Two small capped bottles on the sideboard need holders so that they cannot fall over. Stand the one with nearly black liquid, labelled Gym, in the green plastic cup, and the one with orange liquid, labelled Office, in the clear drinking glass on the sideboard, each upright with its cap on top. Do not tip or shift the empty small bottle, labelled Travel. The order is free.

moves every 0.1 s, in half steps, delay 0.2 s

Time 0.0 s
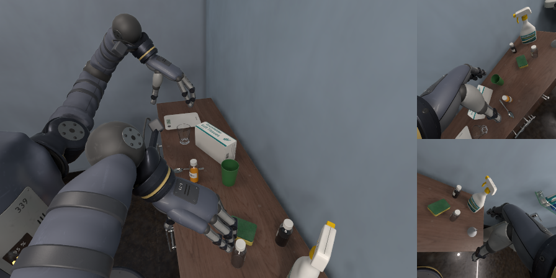C537 R495592302500600500599500490096t515488623i521606624m504606625r487607622l472604602e464558225 L471570392500600500401500510096t515512623i521394624m504394625r487393622l472396602e395564440

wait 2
Li501500500r500511501l500502501
Li502500500m501500500r500542494l502524507
Lm502500500r502564467l506554496
Li502500500r503553448l507562468
Lr502525452l504540454
hold
Ll501500485
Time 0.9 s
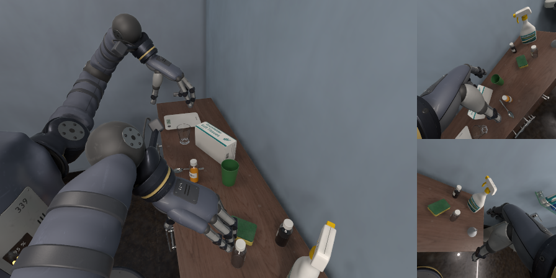C537 R495592302500600500599500490096t515488623i521606624m504606625r487607622l472604602e464558225 L471570392500600500401500510096t515512623i523395624m506394625r489456593l477448599e395564440

Lt500499500i500501500m500501500r500500497l501500494
L501510503t500491501i500512501m500509500l501500496
L506528506t500489501i500515501m500512500
L512552510t500485501i500513500m500512500e488526505
L517572514t500487500i500511500m500512500e457506497
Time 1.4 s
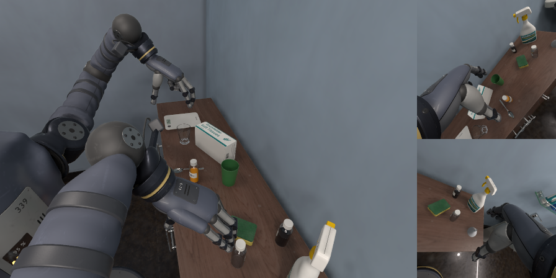C537 R495592302500600500599500490096t515488623i521606624m504606625r487607622l472604602e464558225 L471571392500600500401500510096t515510623i524398625m506396625r490460566l479461561e396565440

L517586518t500487500i500511500m500512500e445498494
L519598520t500493500i500506500m500512500e452496492
L523606522t500494500i500505500m500505500
L525610522t500498500i500501500m501500500
L525610522t500489499i500506499m500503499r500500499l500500499
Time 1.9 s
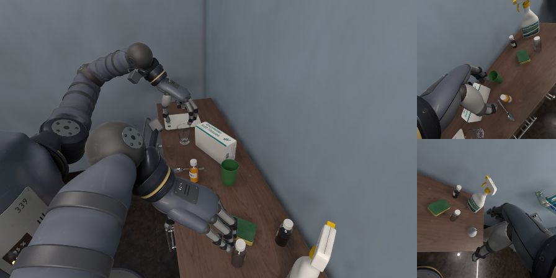C537 R495592302500600500599500490096t515488623i521606624m504606625r487607622l472604602e464558225 L476591396500600500401500510058t515490624i524418625m506416625r490460566l479461560e387567440

L523608522t500499500i500501500m500502500r500500501l501500500
L521604521t500491499i500505500m500507499r500500499l500500498
L521600519t500504500i500498500m500500501r500500501l500500501
L518586516i500498500m500499500
L513560512l500500501
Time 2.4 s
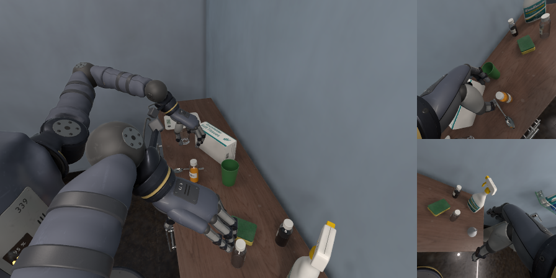C537 R495592302500600500599500490096t515488623i521606624m504606625r487607622l472604602e464558225 L482620402500600500401500510048t515484624i524422625m506420625r490460566l479461559e385566439

L506534508m500499500
L501514503
hold
hold
hold
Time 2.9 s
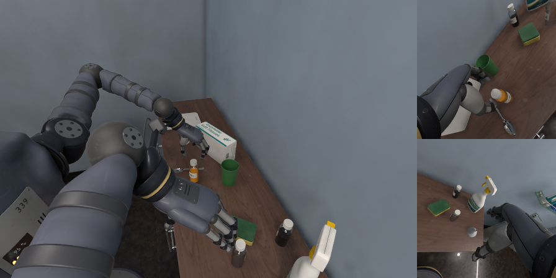C537 R495592302500600500599500490096t515488623i521606624m504606625r487607622l472604602e464558225 L485634405500600500401500510052t515487624i524420625m506419625r490460566l478461560e390568440

L500512500t500497500i500501500m500501500
L499524497t500492500i500504500m500504499r500500498l501500498
L499532497t500495500i500505500m500505500r500499500l501500500
L499534497t500496500i500505500m500505500r500499500
L498530499t500497500i500505500m500504500r500500501l500500501
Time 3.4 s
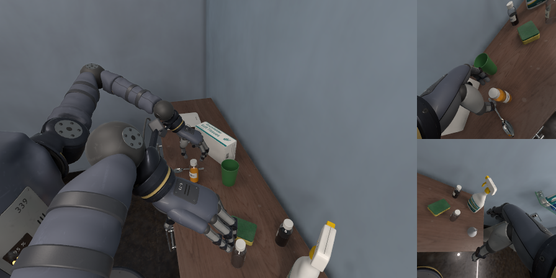C537 R495592302500600500599500490096t515488623i521606624m504606625r487607622l472604602e464558225 L485637405500600500401500510049t515484624i524421625m506421625r490460566l478461559e390568440

L500520500t500499500i500501500m501500500
L500510500t500493499i500503499m500503499r500500499l500500499
Lt500499500i500501500m500501500r500500499l501500500
Lt500492499i499505500m500505499r500500498l500500499
Lt500500501i500501501m500502501r500500501l500500501
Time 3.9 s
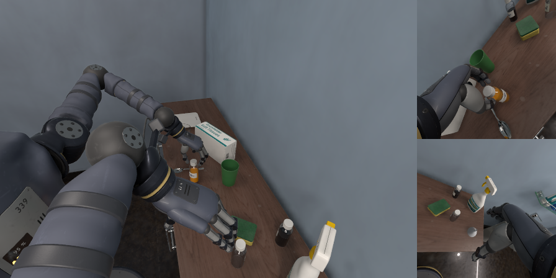C537 R495592302500600500599500490096t515488623i521606624m504606625r487607622l472604602e464558225 L485643405500600500401500510036t515477624i524427625m506426625r490460566l479461559e392569441

Lt500498501i500504501m500504501
Lt500499501i500504500m500504501
Lt500496500i500506500m500505500
Lt500495500i500506500m500506500
Lt500495500i500505500m500505500
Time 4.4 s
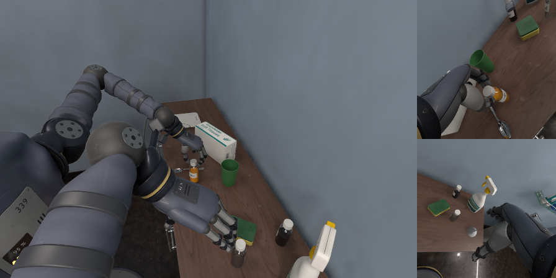C537 R495592302500600500599500490096t515488623i521606624m504606625r487607622l472604602e464558225 L485643405500600500401500510027t515474625i523432626m506432626r490460566l478461560e392569441

Lt500501500i500501500m500505500
Lt500495499i500504499m500502499l500500499
Lt501486496i499507498m500505498r500500497l501500498
Lt502481495i499509498m500505497l501500497
Lt502483495i499508497m499506497r500500497
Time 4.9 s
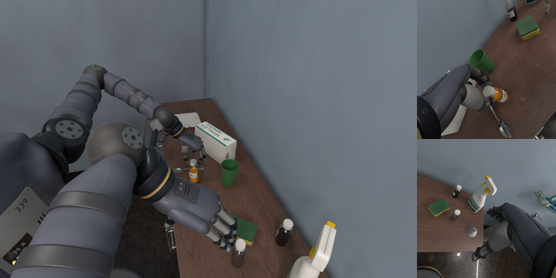C537 R495592302500600500599500490096t515488623i521606624m504606625r487607622l472604602e464558225 L485643405500600500401500510023t515474625i524436626m506436626r490460566l478461560e392569441

Lt502483495i498510497m499507497r500500497l501500497
Li498510497r500500497
Lt502484496l501500498
Lr500500497l500500498
L500498500500498500500
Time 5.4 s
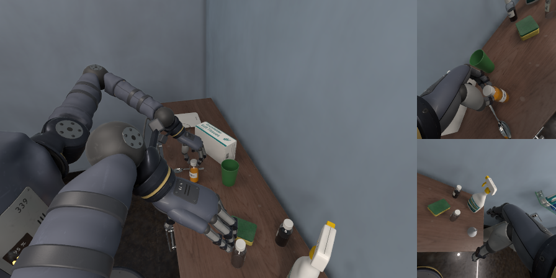C537 R495592302500600500599500490096t515488623i521606624m504606625r487607622l472604602e464558225 L485643405500600500401500510020t515471624i524436626m506437625r490460562l479461556e392569441

L500482500500494500500r500499497l500500498
L500462500500488500500
L497434510500482500500r500499498l500499498e476496497
L494414521500476500500t502483495i498511497
L488412545500474500500t502481494i498512496m500508497r499499499
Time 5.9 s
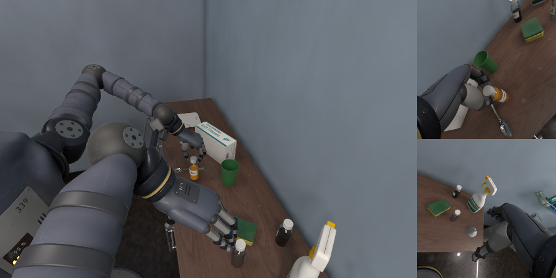C537 R495592302500600500599500490096t515488623i521606624m504606625r487607622l472604602e464558225 L485638405500600500400500504020t515471625i524436626m506437625r490459558l479461553e391568441

L484424566500474500500t502479493i498513496m500509497l500499499
L477442587500474500500t502478493r500499499
L476460599500474500500i498513496r500499499l500499499
L474476605500474500500m500509496r500499499
L473486607502474501500e469490486
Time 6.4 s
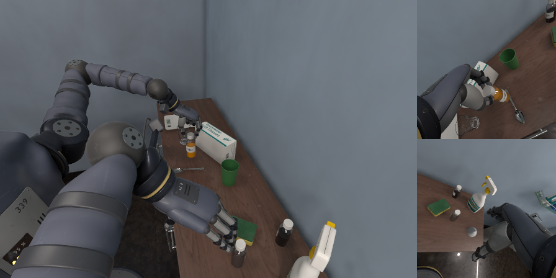C537 R495592302500600500599500490096t515488623i521606624m504606625r487607622l472604602e464558225 L481618422500600500402500480020t515471624i524436626m506437625r490458557l478459551e380564437

L473490607502474501500e476498490
L475492607500474500500
L473492609500474500500
L473494607502474501500
L475496601502474501500
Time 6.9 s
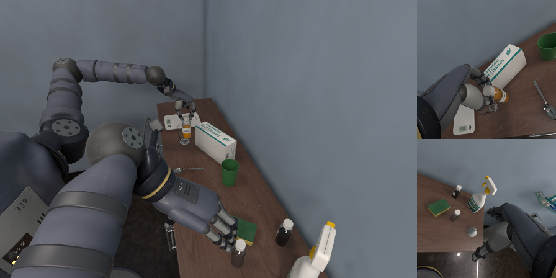C537 R495592302500600500599500490096t515488623i521606624m504606625r487607622l472604602e464558225 L474615451500600499410500457020t515471624i524436626m506437625r490458556l478459551e372561434

L479498590502474501500
L483502568500478500500
L488504545500486500500
L494500521502492501500
L498498506
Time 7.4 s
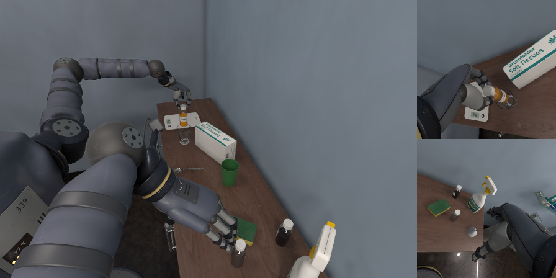C537 R495592302500600500599500490096t515488623i521606624m504606625r487607622l472604602e464558225 L468615474500600499421500438020t515471624i524436626m506437625r490458556l478459551e373561434

hold
hold
hold
hold
hold
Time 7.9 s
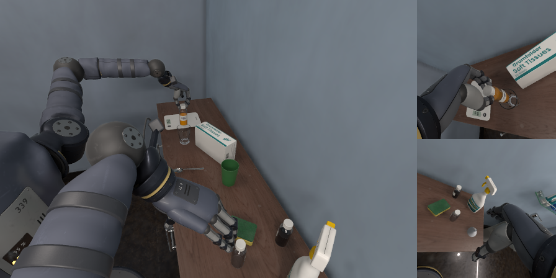C537 R495592302500600500599500490096t515488623i521606624m504606625r487607622l472604602e464558225 L468615476500600500423500436020t515471624i524436626m506437625r490458556l478459551e373561434

hold
hold
hold
L499512497
L497526497
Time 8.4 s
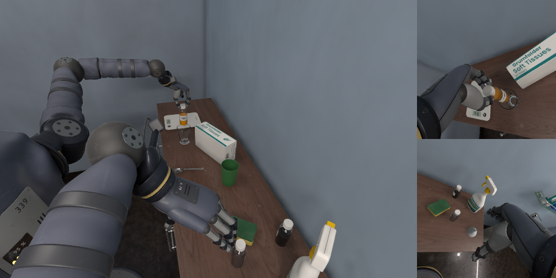C537 R495592302500600500599500490096t515488623i521606624m504606625r487607622l472604602e464558225 L468615476500600500423500436020t515471624i524436626m506437625r490458556l478459551e373561434

L497542497
L497556497
L499566497
L501568498
L500560500
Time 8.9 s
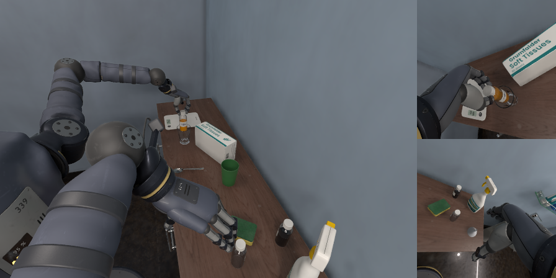C537 R495592302500600500599500490096t515488623i521606624m504606625r487607622l472604602e464558225 L467625475500600500423500436020t515471624i524436626m506437625r490458556l478459551e373561435

L498550499
L498536499
L498524499
L500512500
L500506500
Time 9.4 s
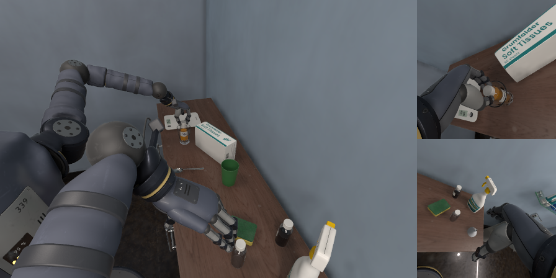C537 R495592302500600500599500490096t515488623i521606624m504606625r487607622l472604602e464558225 L467639475500600500423500437020t515471624i524436626m506437625r490458556l478459551e376563436

hold
hold
Lt502483495i498511497m500506498
Lt501494499i499504499m500502499
Lt500501500i500499500m500499500
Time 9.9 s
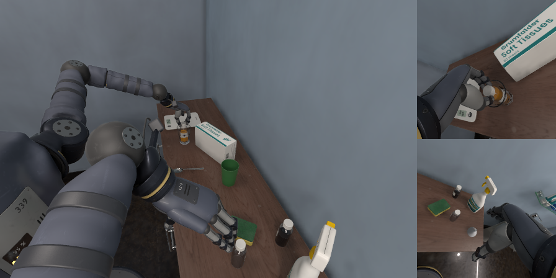C537 R495592302500600500599500490096t515488623i521606624m504606625r487607622l472604602e464558225 L467640475500600500423500436020t515471624i524436626m506437625r490458556l478459551e377564436

Lt500502500i500498500m500498500
Lt500503500i500497500m500497500
Lt500503500i500496500m500496500
hold
hold
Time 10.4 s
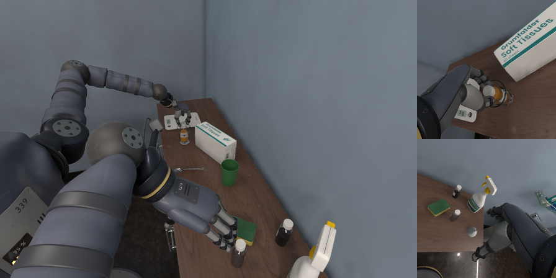C537 R495592302500600500599500490096t515488623i521606624m504606625r487607622l472604602e464558225 L467640475500600500423500436026t515474625i524433626m506434625r490458556l478459551e377564436

Lr500502503l501502502
Lt500499500r500502506l501502505
L500498500t500501500i500498500m500497500r500501505l500501504
L501484498500502500500r500500503l500501503
L501466496500504500500t500503500m500497500r500500502l500500502
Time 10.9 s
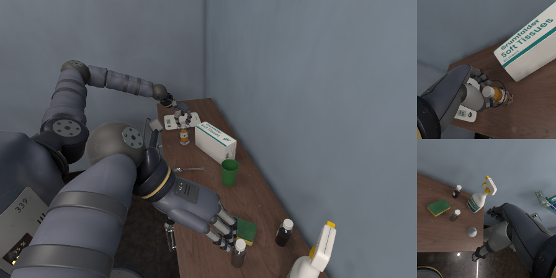C537 R495592302500600500599500490096t515488623i521606624m504606625r487607622l472604602e464558225 L467640475500600500423500436030t515476625i524430626m506432625r490460560l479461554e377564436

L512446481500506500500i500498500m500497500r500500502e487500496
L524434463500508500500t501503500r500500502l501500502e490500497
L539444441500510500500t501503500i500497500m500497500r500500502
L551462424500510500500r500500502l501500502
L558480413500508500500t500505500i500495500m500496500r500500502l500500502
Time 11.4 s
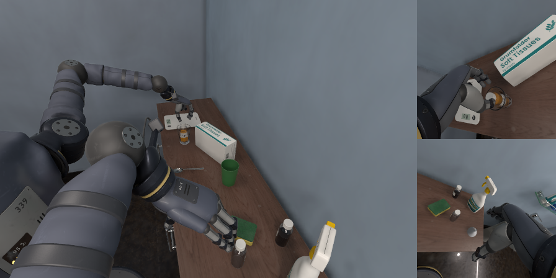C537 R495592302500600500599500490096t515488623i521606624m504606625r487607622l472604602e464558225 L471628470500600500420500440037t515479625i524427626m506427625r490459563l479461557e375563436

L561492412498508499500t500503500i500498500m500498500r500500502
L561500412498508499500t500506500i500495500m500495500
L559502411500510500500t500504500
L559504409500510500500
L561504410500508500500
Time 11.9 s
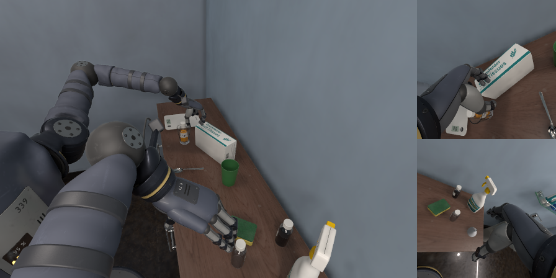C537 R495592302500600500599500490096t515488623i521606624m504606625r487607622l472604602e464558225 L487625446500600500415500447048t515485625i524422626m506422625r490459566l478461559e384565439

L561504412500508500500
L559504411500510500500
L559504411500510500500
L559504409500508500500
L561502410500508500500
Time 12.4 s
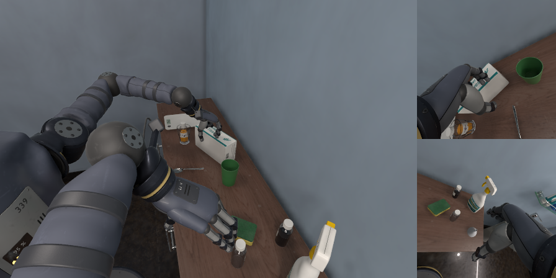C537 R495592302500600500599500490096t515488623i521606624m504606625r487607622l472604602e464558225 L502626422500600500411500455052t515487625i524420626m506420625r490459566l478461559e403576442

L561502410498508499500
L559504411500510500500
L559504411500510500500e594544460
L559504411500508500500
L559502411501508498500
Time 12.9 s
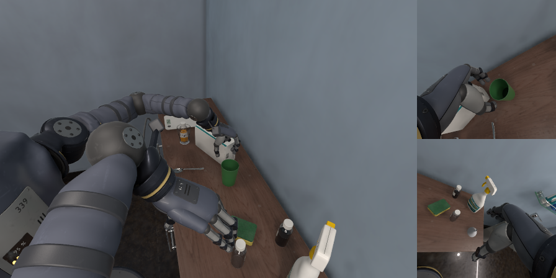C537 R495592302500600500599500490096t515488623i521606624m504606625r487607622l472604602e464558225 L519627398500600500407500462052t515487625i524420626m506420625r490459566l478461559e429594437

L559504409501510498500
L559504409500510500500
L559504411500508500500
L559502411501508498500
L559502411501508498500
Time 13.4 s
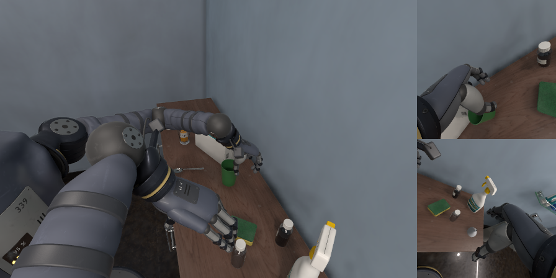C537 R495592302500600500599500490096t515488623i521606624m504606625r487607622l472604602e464558225 L533628377499600500405500469052t515487625i524420626m506420625r490459566l478461559e453602422

L559504411498510499500e561498425
L559506411498510499500e555492425
L558508413501508498500
L554512418501508498500
L548516427499508497500
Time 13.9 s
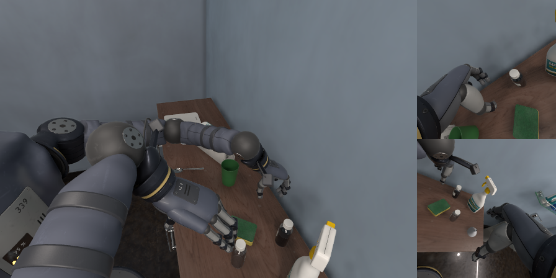C537 R495592302500600500599500490096t515488623i521606624m504606625r487607622l472604602e464558225 L549629353499600500403499477052t515487625i524420626m506420625r490459566l478461559e470604402

L535516448501506498500
L523512467501504498500
L510506486
L503504497498502499500
hold
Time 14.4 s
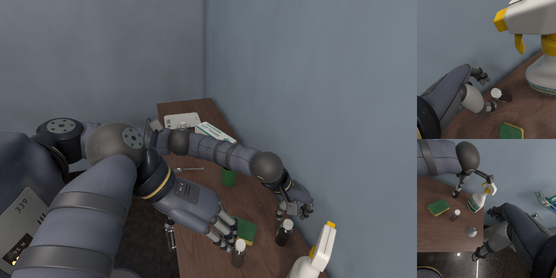C537 R495592302500600500599500490096t515488623i521606624m504606625r487607622l472604602e464558225 L560632335500600501401500483052t515487625i524420626m506420625r490459566l478461559e478603385

hold
L499512502t500498500i500501500
L501526503t500493499i500503499m500503499r500500499
L501536503t500496500i500504500m500504500r500501500
L502538501t500496500i500503500m500502500
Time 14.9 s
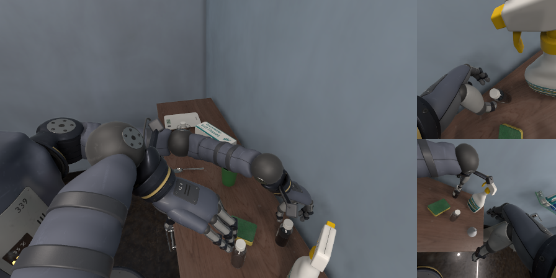C537 R495592302500600500599500490096t515488623i521606624m504606625r487607622l472604602e464558225 L561635335500600500401500484051t515486625i524420626m506420625r490459566l478461559e477604385

L500532500t501490498i499506499m500505499r500500498l500500498
L500522500t500499500i500502500m500502500r500499500l501500500
L498512499t500493499i500505499m500504499r500499499l500500499
Lt499502501i500501500m500502501r500500501l500500501
Lt500496500i500503500m500502500
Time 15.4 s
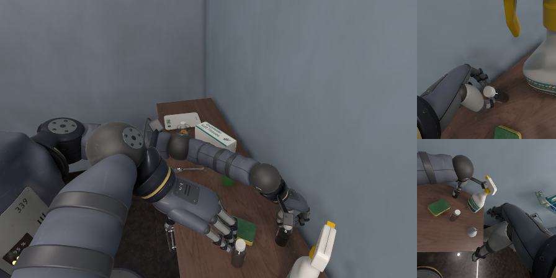C537 R495592302500600500599500490096t515488623i521606624m504606625r487607622l472604602e464558225 L561643336500600500401500484036t516477624i524427625m506426625r490460565l479461559e476608385

Lt501490498i499506499m500505499r500500497l501499498
Lt500497500i500504500m500505500r500500501l501500501
Lt500498500i500504500
Lt499505501i501498501m500503501
Lm500504501
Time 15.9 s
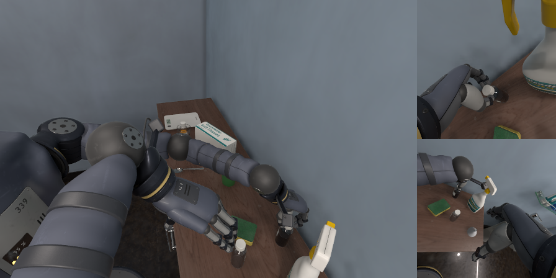C537 R495592302500600500599500490096t515488623i521606624m504606625r487607622l472604602e464558225 L561643336500600500401500484025t516472623i523432625m506431625r490460565l479461559e476608385

Li500497500m500504500
Lm500505500
Lm500506500
hold
Lt500495499i500502500m500501499r500500499l500500499
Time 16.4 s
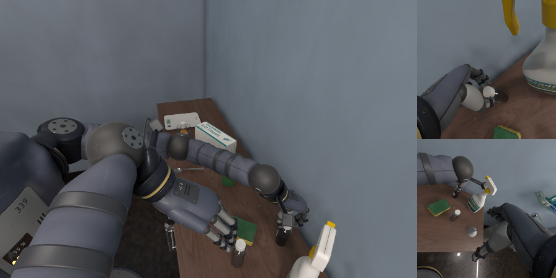C537 R495592302500600500599500490096t515488623i521606624m504606625r487607622l472604602e464558225 L561643336500600500401500484028t515476624i524430625m506436625r490460566l479461560e476608385

L500500500t501488498i500505499m500502498r500500497l500500498
Lt502482496i499508499m500505497l500500497
Lt501485496m500508496r500500497l501500497
Lt500487497i499506499m500512496r500500497
Lm500512495r500500497l501499497
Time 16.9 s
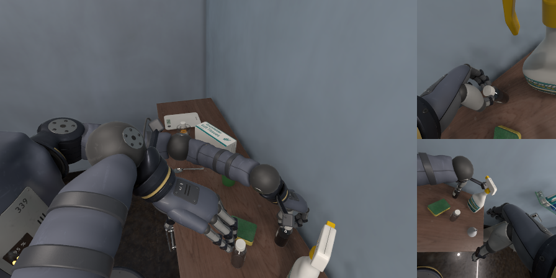C537 R495592302500600500599500490096t515488623i521606624m504606625r487607622l472604602e464558225 L561643336500600500401500484021t516471624i523434625m506436626r490460564l479461558e476608385

Lt499489497i500505499m499511496r500500497
Lt499487497i500503499m499510496r500500497l500500498
L500496500r500500497l500500498
L500484500
L500466500
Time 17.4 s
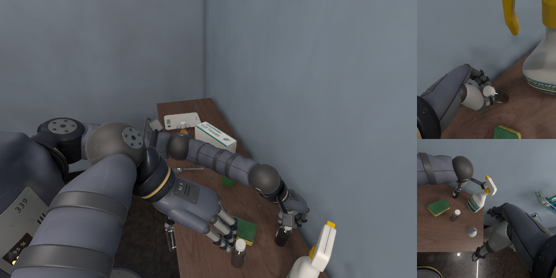C537 R495592302500600500599500490096t515488623i521606624m504606625r487607622l472604602e464558225 L561643336500600500401500484020t516472624i524436625m506437626r491460560l479460554e476608385

L496440505t499487496r499499498l500499499
L491422514t499486496i499504499l500499499e507462513
L481414534t499484495i499505499m500511495l500499499e498460533
L470420551t499482494i499506498m500512494r500498499l500499499e487468550
L460436569t499481494m500513494
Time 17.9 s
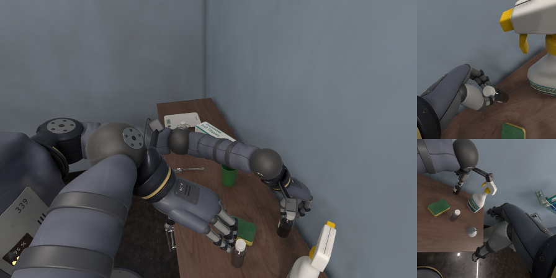C537 R495592302500600500599500490096t515488623i521606624m504606625r487607622l472604602e464558225 L560629338500600500401500484020t516472624i523436625m506437626r490459557l479459552e477603386

L455454578
L451472585
L448482588
L448488588
L448488588
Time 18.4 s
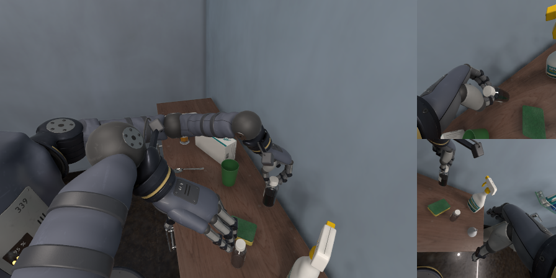C537 R495592302500600500599500490096t515488623i521606624m504606625r487607622l472604602e464558225 L548616358501600500401500484020t516472624i523436624m506437625r490458556l478458551e470598403

L449490591e436490570
L449490591e431486569
L448492588e429484562
L448494587
L452496581
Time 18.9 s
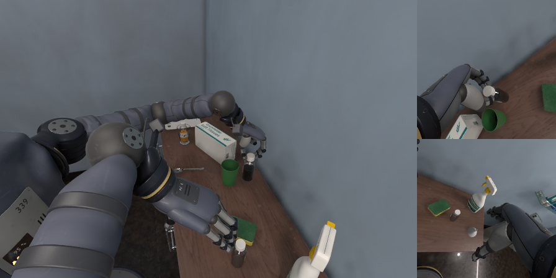C537 R495592302500600500599500490096t515488623i521606624m504606625r487607622l472604602e464558225 L535613382500600500401500484020t515472624i523436624m506437625r490458556l478458551e453597423

L457498572
L468500555
L481502536
L491502516
hold
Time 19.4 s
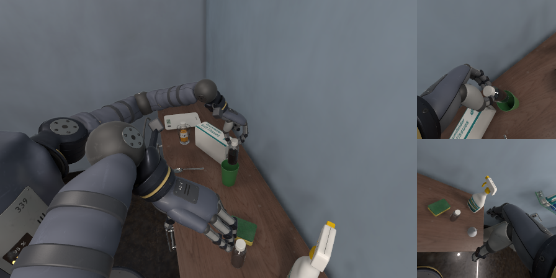C537 R495592302500600500599500490096t515488623i521606624m504606625r487607622l472604602e464558225 L524613400500600500401500484020t515472624i523436624m506437625r490458556l478458551e435593435

hold
hold
hold
hold
hold
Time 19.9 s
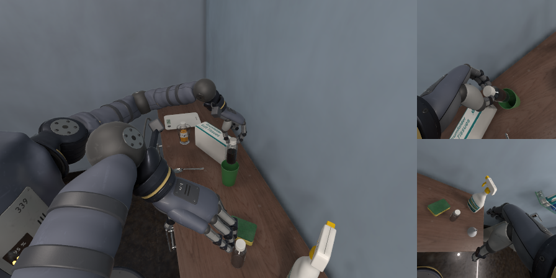C537 R495592302500600500599500490096t515488623i521606624m504606625r487607622l472604602e464558225 L523613402500600500401500484020t515472624i523436624m506437625r490458556l478458551e433592436

hold
hold
L498514499
L499530497
L497550497
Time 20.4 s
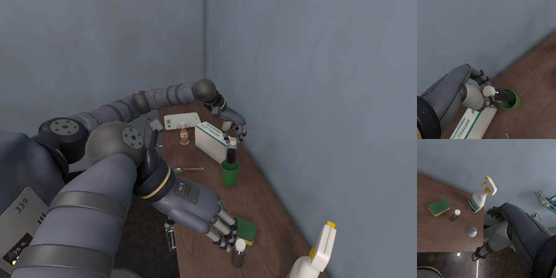C537 R495592302500600500599500490096t515488623i521606624m504606625r487607622l472604602e464558225 L523613402500600500401500484020t515472624i523436624m506437625r490458556l478458551e433592436

L499562497
L499572497
L498574499
L498568499
L500556500
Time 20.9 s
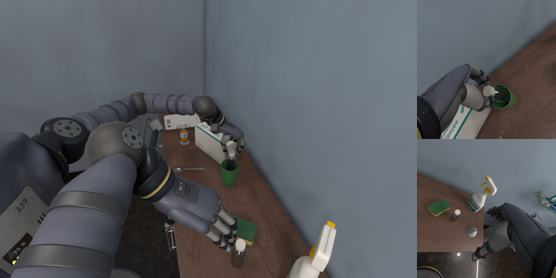C537 R495592302500600500599500490096t515488623i521606624m504606625r487607622l472604602e464558225 L523629402500600500401500484020t515472624i523436624m506437625r490458556l478458551e429594437

L501542498
L501528498
L500514500t498481494i500505499
L500506500
hold
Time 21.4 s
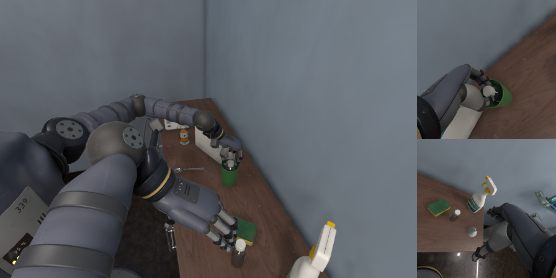C537 R495592302500600500599500490096t515488623i521606624m504606625r487607622l472604602e464558225 L523641401500600500401500484020t515472624i523436624m506437625r490458556l478458551e428596437

L498500499
hold
hold
Lt500486496i499503499m499510496
Lt500495499i500501500m500504499
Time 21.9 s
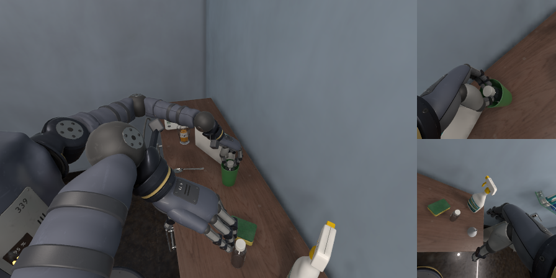C537 R495592302500600500599500490096t515488623i521606624m504606625r487607622l472604602e464558225 L523642402500600500401500484020t514471624i524436625m506437625r490458556l478458551e428596437

Lt500501500i500499500m500499500
Lt500502500i500498500m500498500
Lt500503500i500497500m500497500
Li500497500
Li500499500
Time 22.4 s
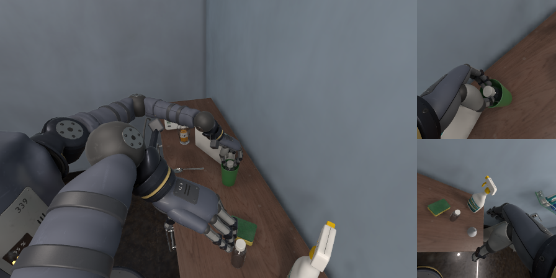C537 R495592302500600500599500490096t515488623i521606624m504606625r487607622l472604602e464558225 L523642402500600500401500484024t514474624i524435625m506435626r490458556l478458551e427596437

Lm500497499r500501502l500501501
L500498500t501502500i500498500m500496499r500501504l501503503
L500486500i500497500r500503505l501502505
L500472500t501504500i500495501m500496500r500501506l500501503
L496452499m500497500l500500502
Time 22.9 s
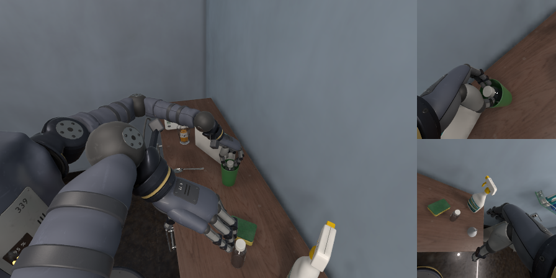C537 R495592302500600500599500490096t515488623i521606624m504606625r487607622l472604602e464558225 L523642402500600500401500484029t514476624i524433625m506431625r490458558l478460552e428596437

L491438495t500504500i500495500m500496500r500499503l500500502
L480426492m500497500r500500502
L466422487t500503500i500496500m500497500r500500502
L456436486t500504500i500496500m500496500l500500502
L452454485t500504500i500496500m500496500
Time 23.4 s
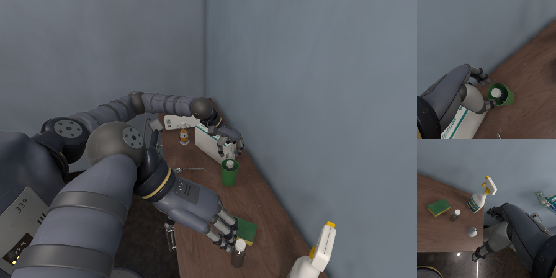C537 R495592302500600500599500490096t515488623i521606624m504606625r487607622l472604602e464558225 L520626400500600500401500484040t515481624i524425625m506425625r490460565l478461557e427594438

L460472486t500505500i500496500m500496500r500500501
L474484490t500503500m500497500l501500501
L487494496
hold
hold
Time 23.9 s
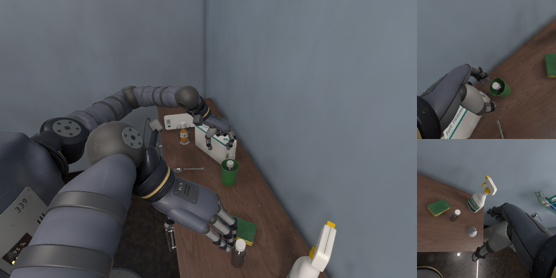C537 R495592302500600500599500490096t515488623i521606624m504606625r487607622l472604602e464558225 L510617397500600500401500484051t515486624i524420625m506420625r490460566l479461559e422589440

hold
hold
hold
hold
hold
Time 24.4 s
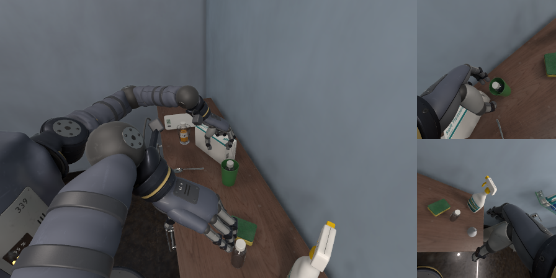C537 R495592302500600500599500490096t515488623i521606624m504606625r487607622l472604602e464558225 L510617397500600500401500484052t515486624i524420625m506420625r490460566l479461559e422588440

hold
hold
hold
hold
hold
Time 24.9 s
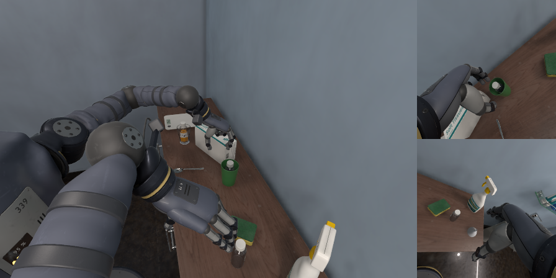C537 R495592302500600500599500490096t515488623i521606624m504606625r487607622l472604602e464558225 L510617397500600500401500484052t515486624i524420625m506420625r490460566l479461559e422588440

done
